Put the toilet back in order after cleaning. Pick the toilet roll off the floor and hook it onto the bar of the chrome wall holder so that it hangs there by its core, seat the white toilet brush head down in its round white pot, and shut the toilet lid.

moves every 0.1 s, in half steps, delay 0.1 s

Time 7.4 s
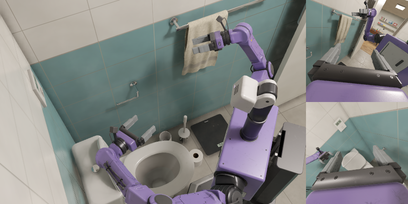C556 R536757494404529497509539592094e631813501 L482779408566507575575479437094e497745308

hold
L500498500498502506500
L498488503495508526500
L490472507487516560500
L478450509480526593500e547418563
L468430506472528609500e568404576
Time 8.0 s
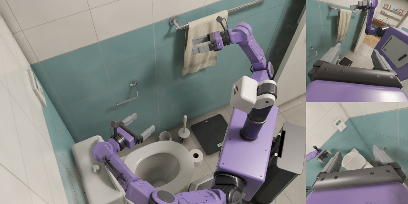C556 R535757494404529497509539592094e631813501 L480775409566532568573497431094e501737313

L466422502470526605500
L471434498475516579500
L482460497485508546500
hold
hold
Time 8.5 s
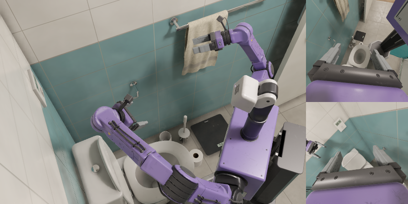C556 R536757494404529497509539592094e631813501 L475763409544572553558522421094e512725323

hold
hold
hold
hold
R511492506498502503500
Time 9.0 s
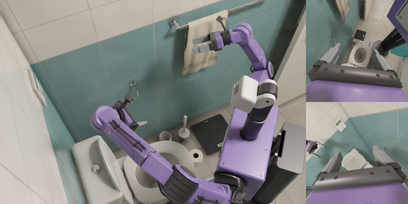C556 R536757494404529497509539592094e631813501 L475763409544572553558522421094e512725323

R523480513496502509500
R549466525491504518500
R575454534488506526500
R602444544483510535500
R622440547483512542500
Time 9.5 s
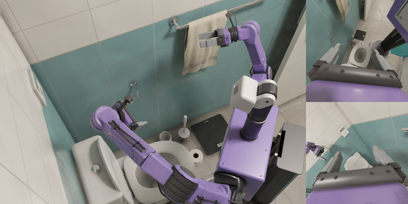C556 R548749500401514499506546588094e630821497 L474763409544572553558522421094e512725323

R638446547482512547500e479566459
R644458541483512550500e473566457
R652474535484512551500e465566453
R655488527486512552500e455564453
R656504520487514553500e449562451
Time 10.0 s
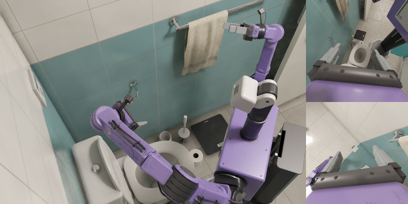C556 R581741508403477509494557582094e623835488 L474763409544572553558522421094e512725323

R656518513489516554500e442558451
R652534505489518554500e436554449
R650548498492518554500e427548450
R643562490492520554500e420542447
R635576484491522556500e414536448
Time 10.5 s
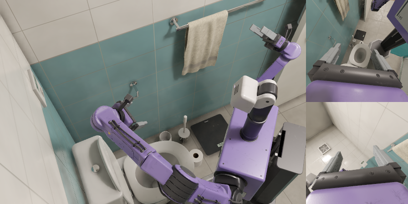C556 R615749509423441524480558579094e608847477 L474763409544572553558522421094e512725323

R625588477489526554500e405530446
R616600470488528556500e400520450
R605610464488530556500e393510449
R593620460488532556500e388500453
R580628458485534556500e384488455
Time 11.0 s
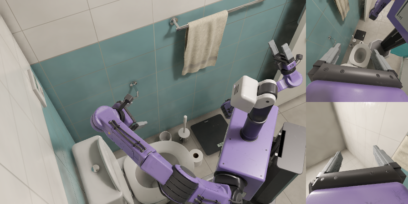C556 R640771503461419544473555579094e586851465 L474763409544572553558522421094e512725323

R568634456484536558500e383474462
R557638458481538558500e383462469
R546642459481540558500e387452480
R535646461480540560500e393442489
R525648464480538560500e402432501
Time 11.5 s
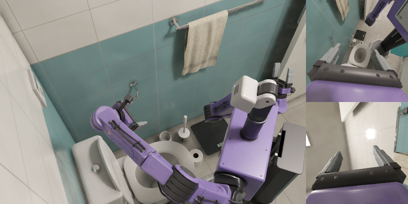C556 R652802493514420559472554580094e561843459 L474763409544572553558522421094e512725323

R513648467479538562500e410424510
R503650472477538560500e423422519
R492652474477538560500e432420526
R483652477475538559500e445420533
R473652477475536559500e455420539
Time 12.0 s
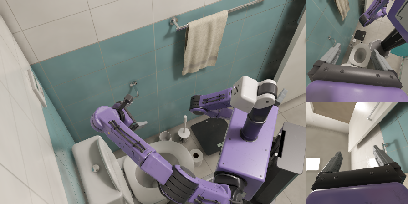C556 R653836486563449559470554579094e544826463 L474763409544572553558522421094e512725323

R464654478474534561500e468422546
R454652478473534559500e478426549
R445652476471534561500e486428552
R434650475470532560500
R425648473469530561500
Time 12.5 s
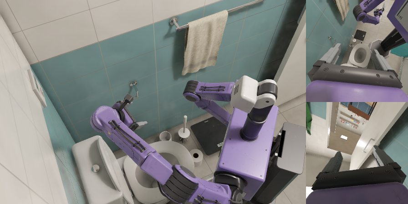C556 R642870481590497544465556575094e539810473 L474763409544572553558522421094e512725323

R416644472469528561500
R410640470469528561500
R405634466469528561500e528466559
R401630465469528561500e532476554
R398622463469528561500
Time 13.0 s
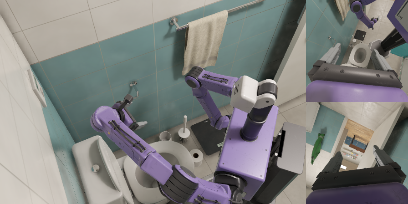C556 R622902474586547518455555570094e544801486 L474763409544572553558522421094e512725323

R393616462470530563500
R393610462470530563500
R394604465470530563500
R399594468472530564500
R402584474475532563500
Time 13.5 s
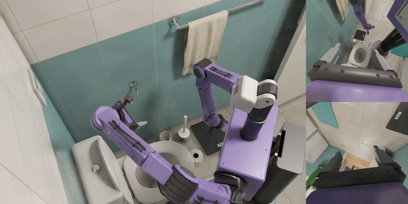C556 R598926466555582487446547570094e556801499 L474763409544572553558522421094e512725323

R406574482476534565500e571526539
R410566490479534564500e576528535
R417556500482536564500e614536541
R426546509485536564500e653544543
R436532525489536562500e671542532
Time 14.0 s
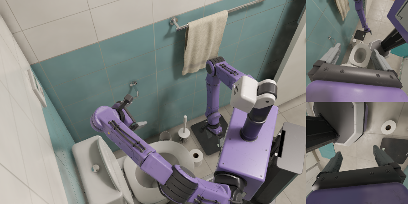C556 R577940463504593465446532578094e577809507 L474763409545572553558522421094e512725323

R445520536493534560500
R456508542495532556500
R464500541499528552500
R471494535498524546500
R475490529500520540500
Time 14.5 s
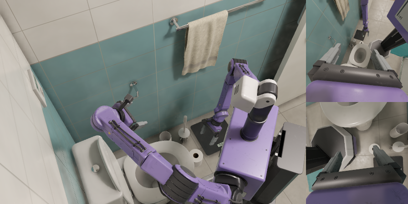C556 R566942472458584466455514588094e602815508 L474763409544572553558522421094e512725323

R480488523501518536500
R484486518501516531500
R485486516501514528500
R485484514501512526500
R487486510500510523500
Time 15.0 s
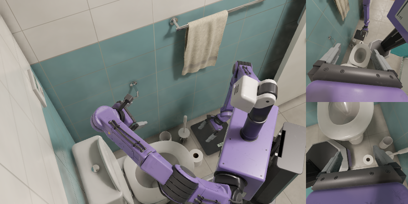C556 R562939476436571472464503593094e606818506 L474763409544572553558522421094e512725323

R490488507501508518500
R494492505500506513500
R495492504500504510500
R497496500
hold
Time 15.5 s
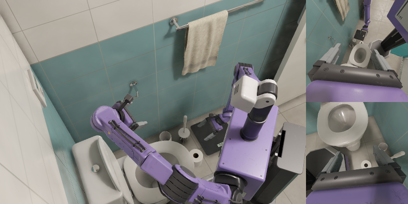C556 R560937478427564475468500595094e608819505 L474763409544572553558522421094e512725323

hold
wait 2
R500504500 L500504500
R500510500e500508500 L500510500e499510502
R500518500e502518501 L500518500e499520502
R502526501e502526501 L500526500e500530503
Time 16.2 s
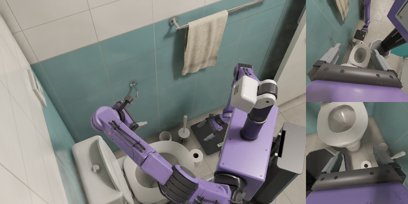C556 R560939477427564475468500595094e608821505 L474765409544572553558522421094e512726323

R502532501e502532501 L500532500e502536501
R500540500e500540500 L500542500e500542500
R500550500e498548499 L501550498e500548500
R500558500e497556498 L500556500e498552499
R500564500e496562495 L500562500e498554499
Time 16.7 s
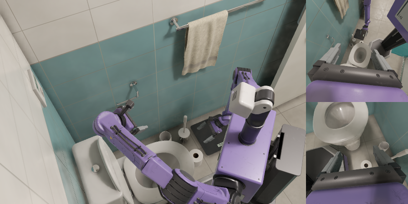C556 R560949478427564475468500595094e607831505 L474775409544572553558522421094e512736323

R500560500e498558496 L500560500e497554500
R500554500e498554499 L501556498e500552500
R500552500e500552500 L501552498e500552500
R500552500e500550500 L501552498e499552502
R500552500e500552500 L500552500e499552502
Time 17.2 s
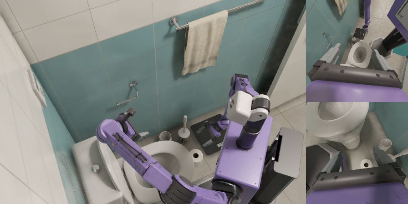C556 R560962478427564475468500595094e607844505 L475788409544572553558522421094e512747323

R500552500e500550500 L500552500e499552502
R500548500e502548501 L500548500e499552502
R500550500e500550500 L500550500e499552502
R500548500e502548501 L500548500e499550502
R500552500e498552499 L500552500e499550502
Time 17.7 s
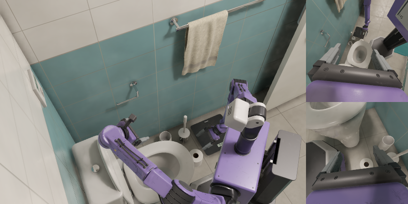C556 R560973478427564475468500595094e607855505 L474799409544572553558522421094e512759323

R500550500e500550500 L500550500e500550500
R501550498e500550500 L500550500e500550500
R500548500e502548501 L501548498e500550500
R500550500e500550500 L501550498e500550500
R500550500e500550500 L500550500e500550500
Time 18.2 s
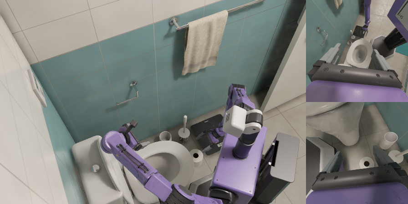C556 R560984478427564475468500595094e607866505 L475810409544572553558522421094e512770323

R500550500e500550500 L498550499e499550502
R500548500e502548501 L498548499e499550502
R500550500e500550500 L500550500e499550502
R500550500e500550500 L500550500e499550502
R500552500e498552499 L500552500e499550502
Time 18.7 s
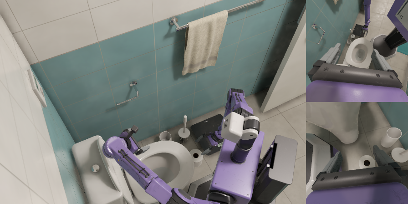C556 R560994478427564475468500595094e607875505 L474820409544572553558522421094e512779323

R500550500e500550500 L500550500e500550500
R500550500e500550500 L500550500e500550500
R500550500e500550500 L500550500e500550500
R500550500e500550500 L501550498e500550500
R501550498e500550500 L501550498e500550500
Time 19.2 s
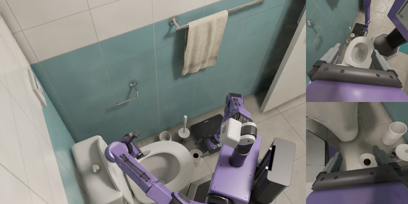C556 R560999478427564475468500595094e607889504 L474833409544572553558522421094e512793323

R500548500e502548501 L500548500e500550500
R500548500e502548501 L500548500e499550502
R500548500e502548501 L500548500e499550502
R500550500e500550500 L500550500e500550500
R500550500e500550500 L500550500e500550500
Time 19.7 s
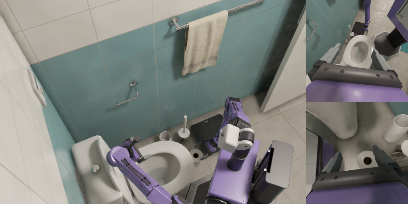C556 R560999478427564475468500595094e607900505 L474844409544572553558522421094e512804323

R500550500e500550500 L500550500e499550502
R500548500e499548502 L500548500e500550500
R500544500e502544504 L500544500e500550500
R500538500e505538506 L500538500e499550502
R500530500e504532505 L500530500e499540502
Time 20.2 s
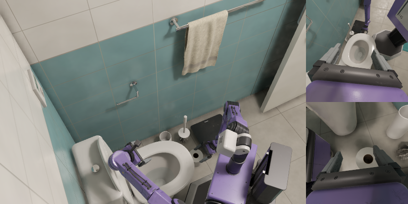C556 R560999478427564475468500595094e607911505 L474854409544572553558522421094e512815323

R500522500e502522504 L500522500e500528500
R500512500
L501506498
R500502500
hold
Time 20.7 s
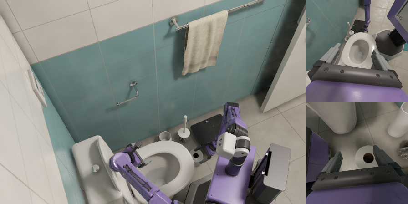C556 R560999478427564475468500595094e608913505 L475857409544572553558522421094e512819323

hold
R500508500500500500493
R499518502
R497532500500502500493
R496544502
R497552500500502497493
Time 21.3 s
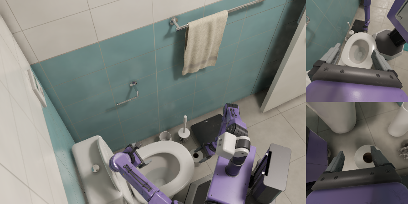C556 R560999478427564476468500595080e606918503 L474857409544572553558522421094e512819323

R497554500
R499548502501500498493
R502540501
R502528501500500500495
R500518500
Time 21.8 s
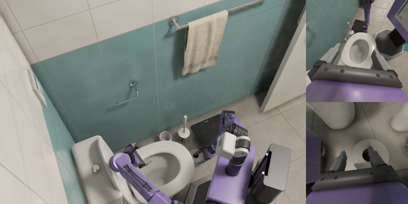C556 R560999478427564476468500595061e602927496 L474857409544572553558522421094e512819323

R500510500
hold
hold
R500500500500500500493
hold
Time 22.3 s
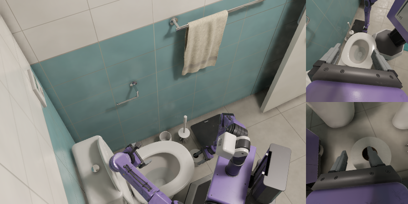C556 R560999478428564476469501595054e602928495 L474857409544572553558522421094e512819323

R500500500500500500493
hold
R500500500502500501493
hold
R500500500500500500493
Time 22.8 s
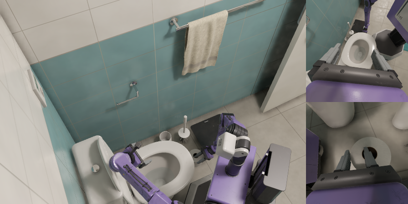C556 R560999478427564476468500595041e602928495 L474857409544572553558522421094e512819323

hold
R500500500498500499493
hold
hold
R499500502500500500504
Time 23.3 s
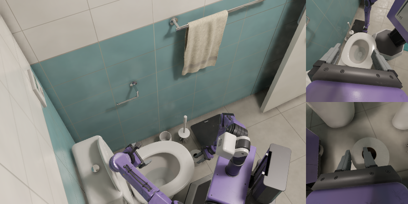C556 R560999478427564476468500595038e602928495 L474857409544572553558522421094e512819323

hold
hold
R500500500500500500504
R496506499503502500504
R500500497
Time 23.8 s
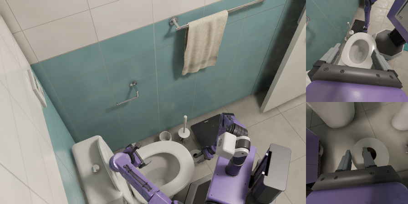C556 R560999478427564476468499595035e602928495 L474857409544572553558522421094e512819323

hold
hold
R498498499
R498490499498500499500
R493478502497500500500
R480456507495504504500
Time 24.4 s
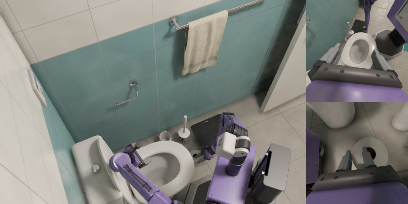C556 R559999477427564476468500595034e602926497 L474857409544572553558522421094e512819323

R462436514492508507500
R437418520488512513500
R419408527485516516490
R410402530483516520500
R407400530483516520500
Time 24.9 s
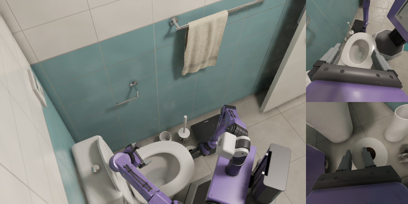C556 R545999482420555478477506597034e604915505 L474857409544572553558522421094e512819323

R408400528483512520500
R407400527483510520500
R409398524484506521500
R412396524484504521500
R412396524486504522500
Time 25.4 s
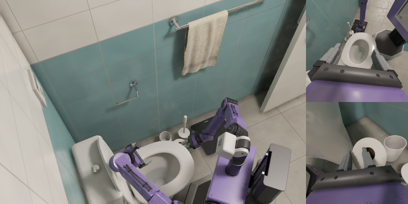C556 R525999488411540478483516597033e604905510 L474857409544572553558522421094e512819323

R412396524487504520500
R412396524487504520500
R412396524486502519500
R412396524486502519500
R412396524486502519500
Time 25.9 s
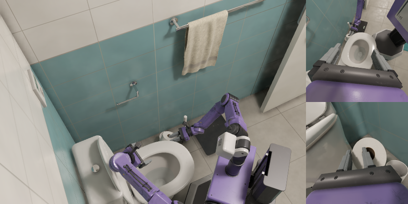C556 R505982494406524476482524595032e603899512 L474857409544572553558522421094e512819323

R413396522487504520500
R413396522486504522500
R411396518485504524500
R412398514485504526500
R408398506485506529500
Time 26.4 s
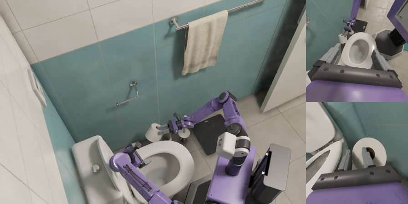C556 R485959498403505477480532593032e598896513 L474857409544572553558522421094e512819323

R408398498485506534500e457522490
R406398492484508538500
R408400488485508539500
R408400488485510539500
R408398488485510539500
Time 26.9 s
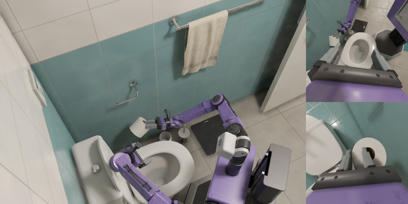C556 R467939497404478482475536590032e589901511 L474857409544572553558522421094e512818323

R410398487484508541500
R410400487484508541500
R410402487483508540500
R410402487484510538500
R411400485485510536500
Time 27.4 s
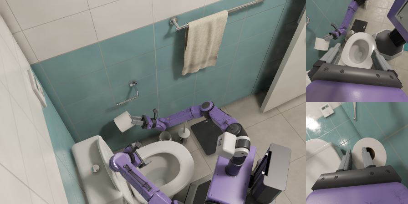C556 R444914494416446494469538587032e566908500 L474857409544572553558522421094e512818323

R412402484487510533500
R416406484491512528500
R422412484493512522500
R438424493495510516500
R454440501496506512500
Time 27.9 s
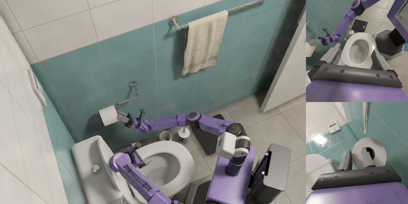C556 R426893491429429504467537587032e544906480 L474857409544572553558522421094e512818323

R472460507
R487476508
hold
hold
hold
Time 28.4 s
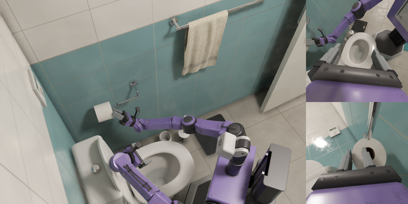C556 R422888492431428506468538587032e539903474 L474857409544572553558522421094e512818323

hold
R504492501502500501500
R509486502503498502500
R515476504505496504500
R519470504506496505500
R521470508506496505500
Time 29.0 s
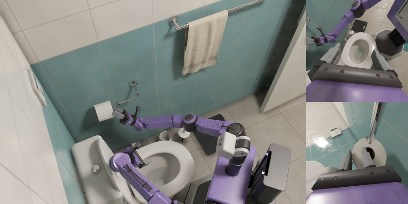C556 R424885493432427503466535587032e541902479 L474857409544572553558522421094e512818323

R522478511
R522486514503498502500
R524492515
R525494517502500501500
R526496515502502501500
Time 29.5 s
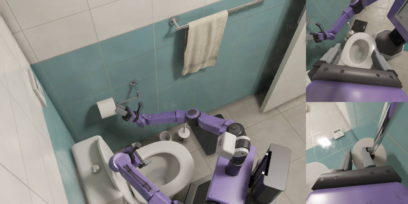C556 R429882496433426500464533587032e547902487 L474857409544572553558522421094e512818323

R528498513502504501500
R530500513
R532500514499504502500
R534500515497504500500
R535498517496502499500
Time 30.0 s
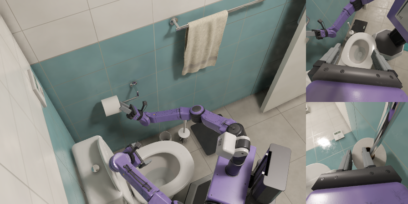C556 R436882499433426502467533588032e554903494 L474857409544572553558522421094e512818323

R540498517
R543498520497500500500
R546498519
R547500521497498500500
R548500519
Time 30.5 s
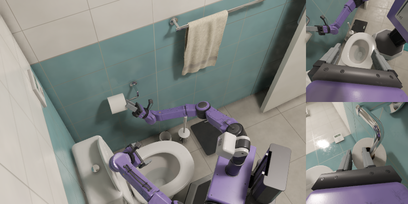C556 R445882503432427505467536588032e564903501 L474857409545572553558522421094e512818323

R550500520499496502500
R550500520499496502500
R547500521500494500500
R544502518500494497500
R534508515
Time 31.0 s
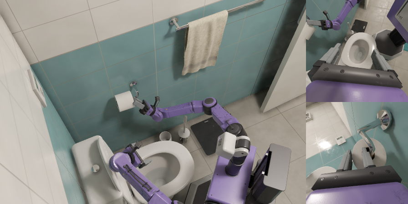C556 R456882508431427503464537586032e575902507 L474857409545572553558522421094e512818323

R524514511
R512516507
R505514504500500500490
R502510501
R499508502500500500500
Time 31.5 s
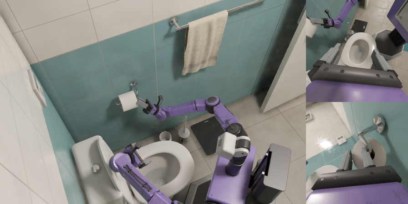C556 R459885509431428502464537586032e578902508 L474857409544572553558522421094e512818323

hold
hold
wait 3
R500502500498500499513
R501500498
R499504502
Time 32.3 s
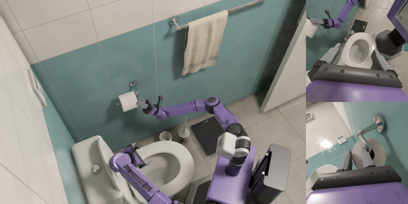C556 R460885508431427501463536586043e578902508 L475857408544572553558522421094e512818323

R500506503
R506508505
R515512506498500499504
R531522509
R550532510497502500507
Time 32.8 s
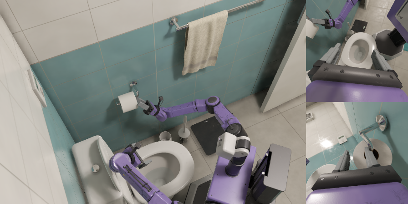C556 R461886508431427500463536586047e580902508 L474857408544572553558522421094e512818323

R564540505
R569540495497500500503
R560534490
R544526491500500500500
R524516495 L500500500
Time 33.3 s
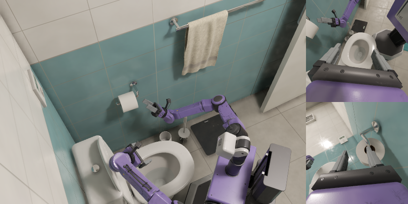C556 R474894508431428502464537585056e591902511 L475857409545572553558522421094e512818323

R510506497
hold
hold
hold
R500500500
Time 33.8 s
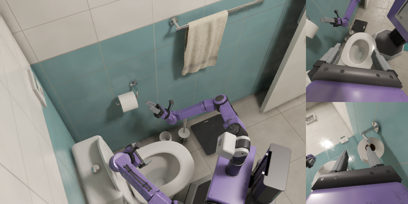C556 R476895507431428502464537586056e591902511 L474857409544572553558522421094e512818323

hold
R498502499501500498500
R496506499502498494500
R491512498504496485500
R487520498505494476500
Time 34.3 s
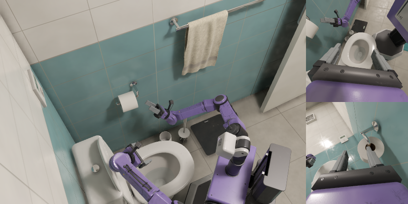C556 R476896507430429501464537586056e592901511 L474857409544572553558522421094e512818323

R485532496507492468500
R485546496511492458500
R490562500515492451500
R496576505516494442500
R507594510518496433500
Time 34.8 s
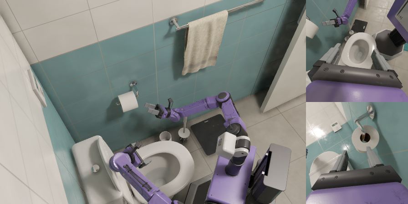C556 R473905507412452492471540587056e598895514 L474857409544572553558522421094e512818323

R523608520520500427500
R543622530521502423500
R565630539522506418500
R588636546520508417500
R610634553520512417500
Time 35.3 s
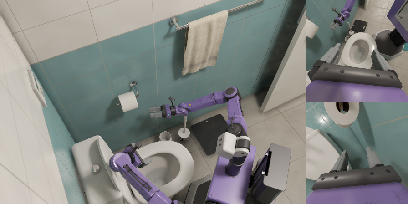C556 R481931513401509491495537593056e611885514 L474857409545572553558522421094e512818323

R628628557517516418500
R642616555515518421500
R651604549512518424500
R653590543510520430500e560482480 Le502500501
R649576535508520436500e556486479
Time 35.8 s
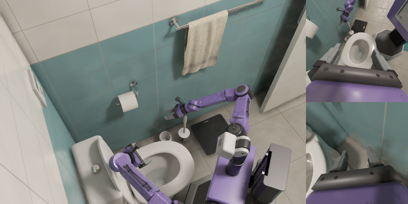C556 R511958525424564506524519595056e625878511 L475857409545572553558522421094e512818323

R638560527505520444500e547492481
R622548517503516452500e542494481
R603534510502514461500e533498483 Le500504500
R581524506500512470500e526500489
R555514504500510480500e516496492
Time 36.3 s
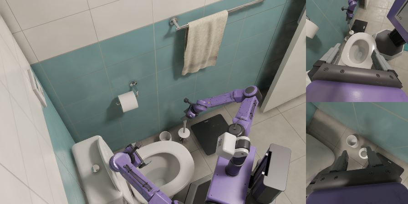C556 R539970530455588517541503591056e635877507 L474857409544572553558522421094e512819323

R532510501500506487500e507498498
R513504500e503500500
hold
hold
R500500500
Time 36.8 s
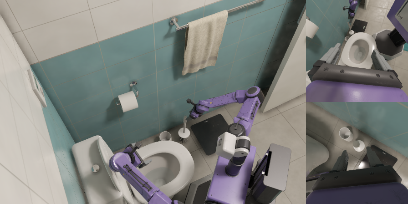C556 R545971530462591519544500590056e636877506 L475857409544572553558522421094e512819323

hold
R497504500
R493512502
R488528506
R482546511
R476560512
R475564513
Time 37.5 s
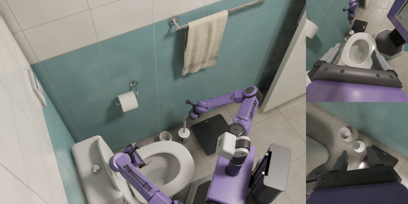C556 R543977531462591518544500590056e629879509 L475857409544572553558522421094e512819323

R473564512
R475558513502498501500
R479552512
R484538508
R489524504
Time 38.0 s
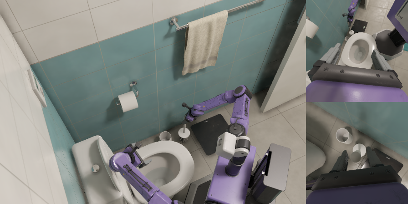C556 R537990534462591518543500590056e617883513 L474857409544572553558522421094e512819323

R493512502
hold
hold
R501498498500500500460
R501498498500500500460
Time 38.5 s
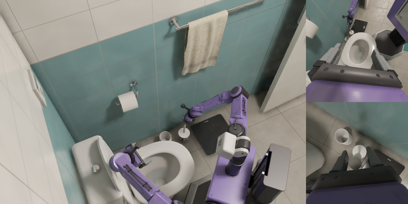C556 R536993535462590519543500590056e616884514 L475857409544572553558522421094e512819323

R500498500500500500460
R500500500500500500490
R500500500500500500490
R500500500500500500490
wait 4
R500488500
R500472500500502500500
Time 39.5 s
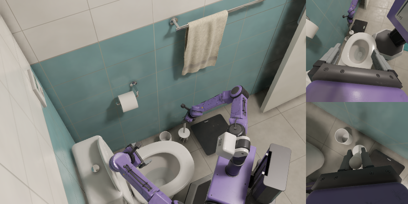C556 R536992534462591519543500590027e616883514 L474857409544572553558522421094e512819323

R493442500
R484418498
R472396494
R462386491
R454382491
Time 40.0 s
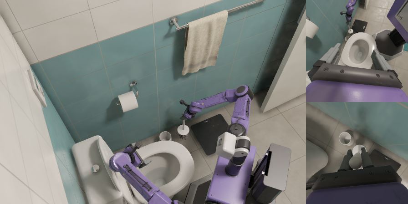C556 R532974534462591519544500590027e623880512 L475857409544572553558522421094e512819323

R453386489
R457402490
R466420492
R478448496
R487472498
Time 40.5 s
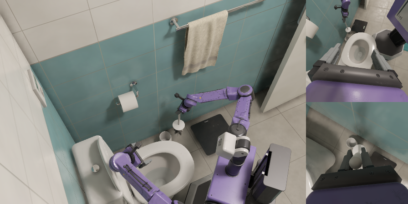C556 R524954532462591519544500590027e624879511 L474857409544572553558522421094e512819323

R496490499
hold
R500498500
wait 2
R490500497498500499500
R475500493
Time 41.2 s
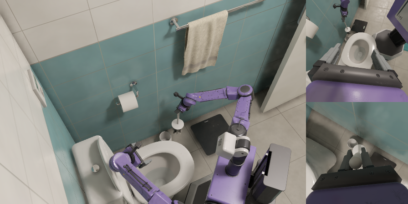C556 R523953532462591519544500590027e623879512 L475857409544572553558522421094e512819323

R454502488
R439504484
R428506483
R423506482
R426506482
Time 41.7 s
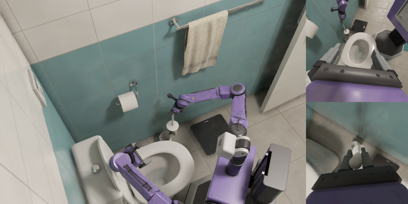C556 R509954529463591518544500590027e610879515 L474857409544572553558522421094e512819323

R433510482
R452522487
R470534493e463514499
R488546496e478520499
R497556498
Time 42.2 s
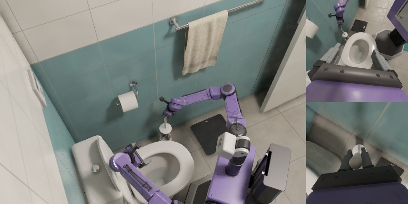C556 R499960526462591518544500590027e599881516 L474857409544572553558522421094e512818323

R501566498
R502572501
R503574500
R501570498
R501562498
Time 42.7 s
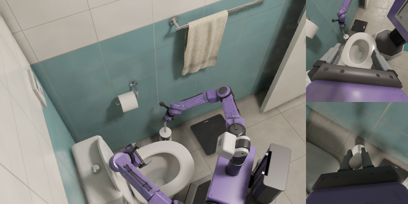C556 R499976526462591518544500590027e594886515 L474857409544572553558522421094e512818323

R501556498
R500552500
R502548501
R500540500
R501528498
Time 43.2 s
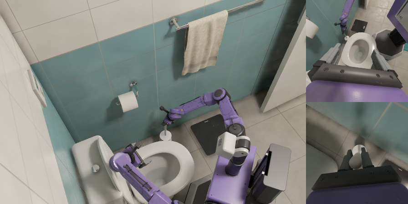C556 R499988526462591518544500590027e589890514 L474857409544572553558522421094e512818323

R501514498
hold
hold
hold
R500500500500500500500
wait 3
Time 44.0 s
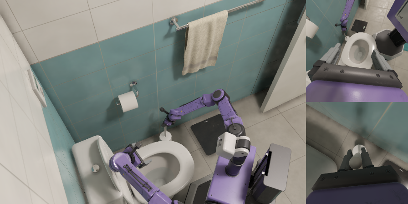C556 R499989526462591518544500590027e588891514 L475857409544572553558522421094e512818323

hold
hold
hold
hold
R500500500500500500520
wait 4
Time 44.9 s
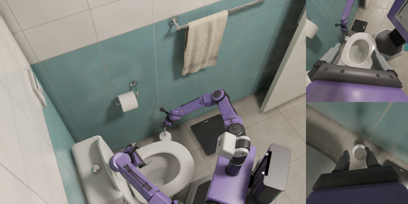C556 R499989526462591518544500590047e589891514 L475857409544572553558522421094e512818323

hold
R501496498
R507490498
R514476495
R523452490
R530430483
R536416472
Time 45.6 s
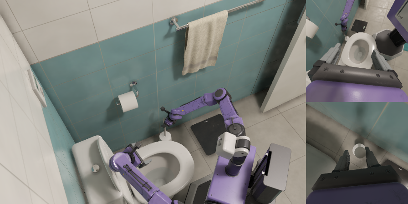C556 R502984525462591518544500590047e595887515 L474857409545572553558522421094e512818323

R541418459
R543426440
R540440430
R532458434
R522472451
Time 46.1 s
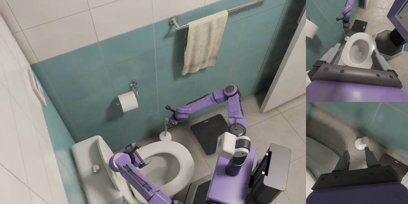C556 R511967513462590519544500590047e608882515 L475857409545572553558522421094e512818323

R513486472
R504494488
hold
hold
hold
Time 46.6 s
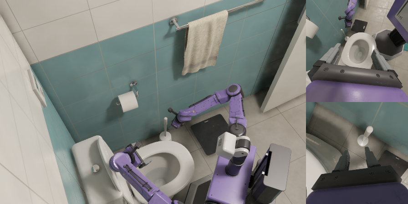C556 R513965508462591518544500590047e609881515 L474857409544572553558522421094e512818323

hold
hold
R500496500 L500496500
R500486500e500488500 L500484500e500486500
R500470500e500472500 L500470500e500470500
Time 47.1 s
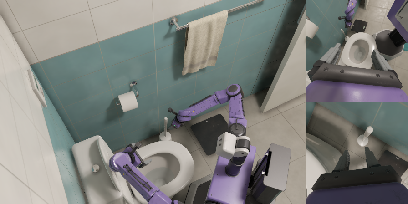C556 R513965508462591518544500590047e609881515 L474857409544572553558522421094e512818323

R500454500e500456500 L501454498e500454500
R500440500e503448500 L501442498e500450500
R500440500e503448500 L500440500e500448500
R502442501e503448500 L500440500e500448500
R500448500e500448500 L500448500e500448500
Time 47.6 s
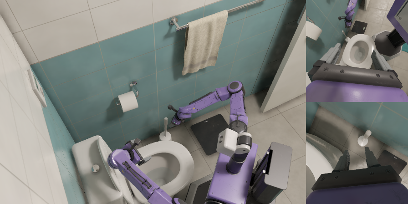C556 R513953508462591518544500590047e610870515 L475846409544572553558522421094e512807323

R500450500e497448500 L500450500e500448500
R500450500e497448500 L500450500e500448500
R500448500e500448500 L498450499e500448500
R500448500e500448500 L500448500e500448500
R500448500e500448500 L500450500e500448500
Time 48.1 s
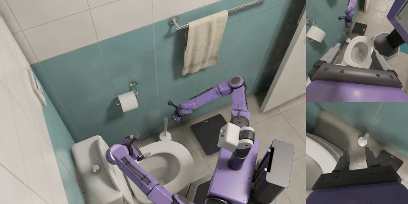C556 R513941508462591518544500590047e610858515 L474834409544572553558522421094e512796323

R500454500e497450500 L500452500e500448500
R500462500e494452501 L501462498e500450497
R500478500 L501478498e500468497
hold
hold
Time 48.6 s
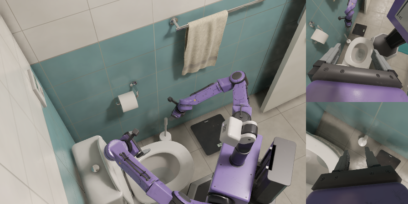C556 R513933508462591518544500590047e609850515 L475826409544572553558522421094e512787323

L499498502
hold
hold
hold
R497498500500502500500
R486494499499504502500
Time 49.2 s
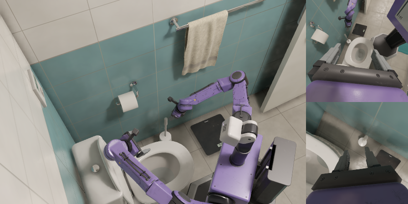C556 R513933508462591518544500590047e609850515 L474826409544572553558522421094e512787323

R464488498495508504500
R438478493491512506500
R410466487484516508500
R384450477480520510500
R361434465475524513500
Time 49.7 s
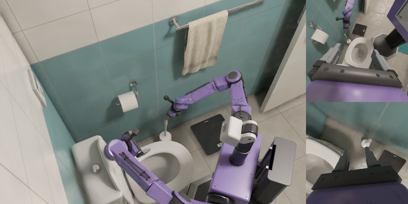C556 R501929507460590515551508586047e597850516 L474826409544572553558522421094e512787323

R344416447469526514500
R333398426462528517500e374478475
R326378401457528517500e371470462
R329362375452528517500e365462446
R337346351449526514500e368460433
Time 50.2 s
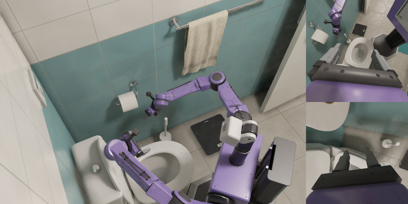C556 R465908492452588500565536567047e569845509 L474826409544572553558522421094e512787323

R354340332444522511500e381454422
R374336319443518509500e392450414
R397338312442516507500e404452408
R421344312445512503500e420452407
R444358319448508499500e434458408
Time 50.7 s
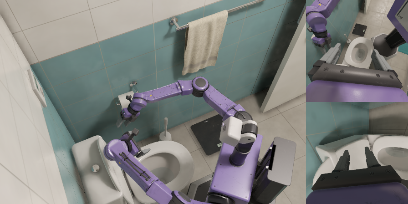C556 R435873454444578473570562535047e545835490 L474826409544572553558522421094e512787323

R462376338452504497500e447464415
R476396359460502497500e463468427
R489420389468500496500
R495444421477500497500
R498468453487500498500
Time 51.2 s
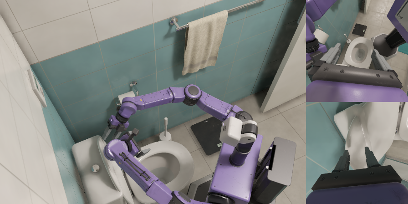C556 R428848422446568451573567512047e536828474 L474826409544572553558522421094e512787323

hold
hold
hold
R495506494499500502512
R488516486499500502524
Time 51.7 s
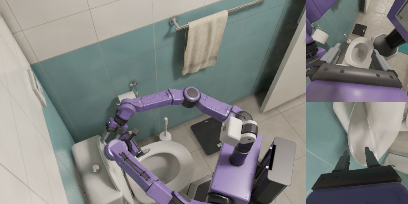C556 R428846418446566448574567509047e535828472 L474826409544572553558522421094e512787323

R477530475
R469540469500500500497
R473540469498498499500
R488530479498494496490
R520514500495488494500
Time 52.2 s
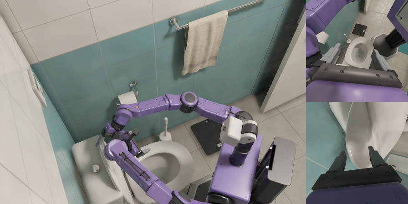C556 R423852412446566447573567509068e532831465 L474826409544572553558522421094e512787323

R551498519493484490490
R583492536491478486500
R606498545488472479490
R619502552487468478500
R626508555487466475494
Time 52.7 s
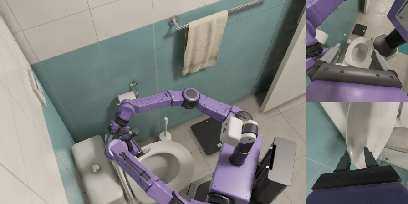C556 R437852418462566436577561517041e538833480 L475826409544572553558522421094e512787323

R628512557487468475500
R628520557488468473496
R626530555488470476500 L500500500
R625540554488470479500
R621550552488474483500
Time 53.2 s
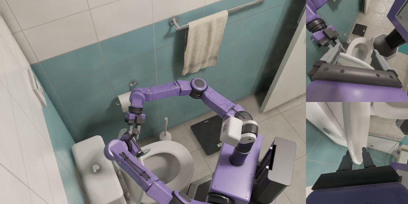C556 R465855430489563423581550530033e551838497 L475825409544572553558522421094e512787323

R617558551488478489500
R612568547488482496500
R609572545486484502500
R605574544484486508500
R603578543484488511500
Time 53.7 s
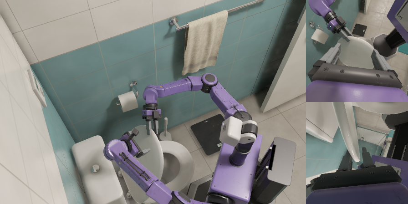C556 R490868441503555417578551536032e571847510 L474826409545572553558522421094e512787323

R597582541486488512500
R592588537486488512503
R586592535486488512500
R582596534488488513500
R576602532489490514500
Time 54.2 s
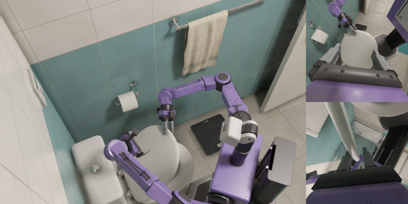C556 R510887449505545411569563536035e591853515 L474826409544572553558522421094e512787323

R571606532491492516500
R564608528493498520500
R558608526497504523503
R549606522501508526500
R543604520502510527500
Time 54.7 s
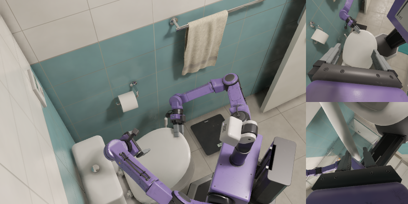C556 R524908455502540409559573534038e601856515 L474826409544572553558522421094e512787323

R535598517502510524500
R529594515503510522500
R524586511502510521500
R520582510500510520500
R517574508500508517500
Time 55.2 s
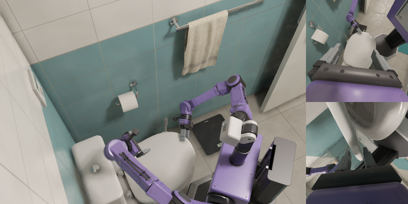C556 R532930459487540409547583530038e606859514 L474826409544572553558522421094e512787323

R512568507501508516500
R509562504502508514500
R508556503500508513500e499530492
R508550503499506512500
R508544503500506510500
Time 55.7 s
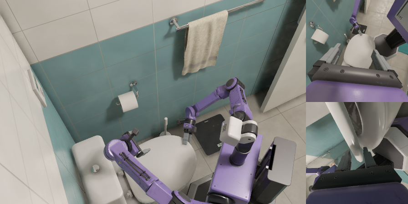C556 R535947461476537410537589527039e605866513 L474826409544572553558522421094e512787323

R505538504500506510500
R505532504501506508500
R503528502500504507500
R503522502
R502518501499502504500
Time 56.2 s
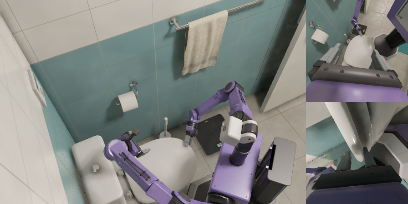C556 R536955461470535411532591525039e604870511 L474826409544572553558522421094e512787323

R502514501
R502514501500502503500
R502512501500502503500
R502510501500502503500
R502506501500502503500
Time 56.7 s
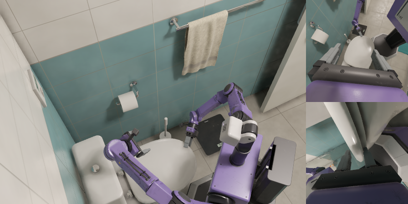C556 R536959461468534411530592525038e603872510 L474826409544572553558522421094e512787323

hold
hold
hold
R505500504
R511498508
R521492516
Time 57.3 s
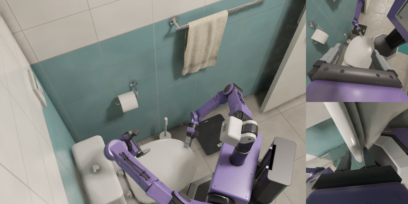C556 R537959462467534412530592525038e604872510 L474826409544572553558522421094e512787323

R530484520
R541472526
R550460530
R554452528
R551448526
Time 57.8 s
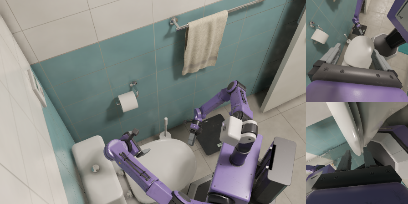C556 R545954467467534412530592525038e611864512 L474826409544572553558522421094e512787323

R540458517
R528470513
R514484505
R506492502500500500500
hold
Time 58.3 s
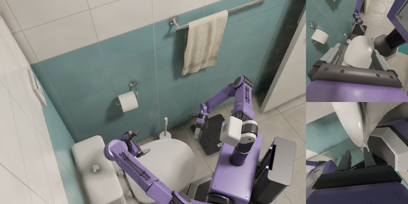C556 R552946471467534412530592525038e616858513 L474826409544572553558522421094e512787323

R500500500
hold
hold
hold
hold
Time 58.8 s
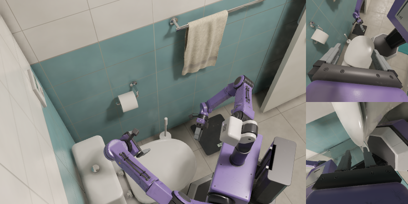C556 R552946471467534412530592525038e616858513 L474826409544572553558522421094e512787323

hold
hold
hold
hold
hold
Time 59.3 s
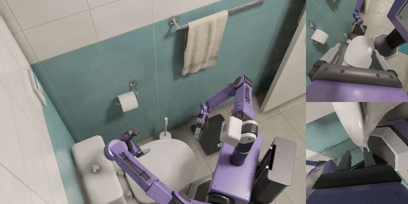C556 R552946471467534412530592525038e616858513 L474826409544572553558522421094e512787323

done
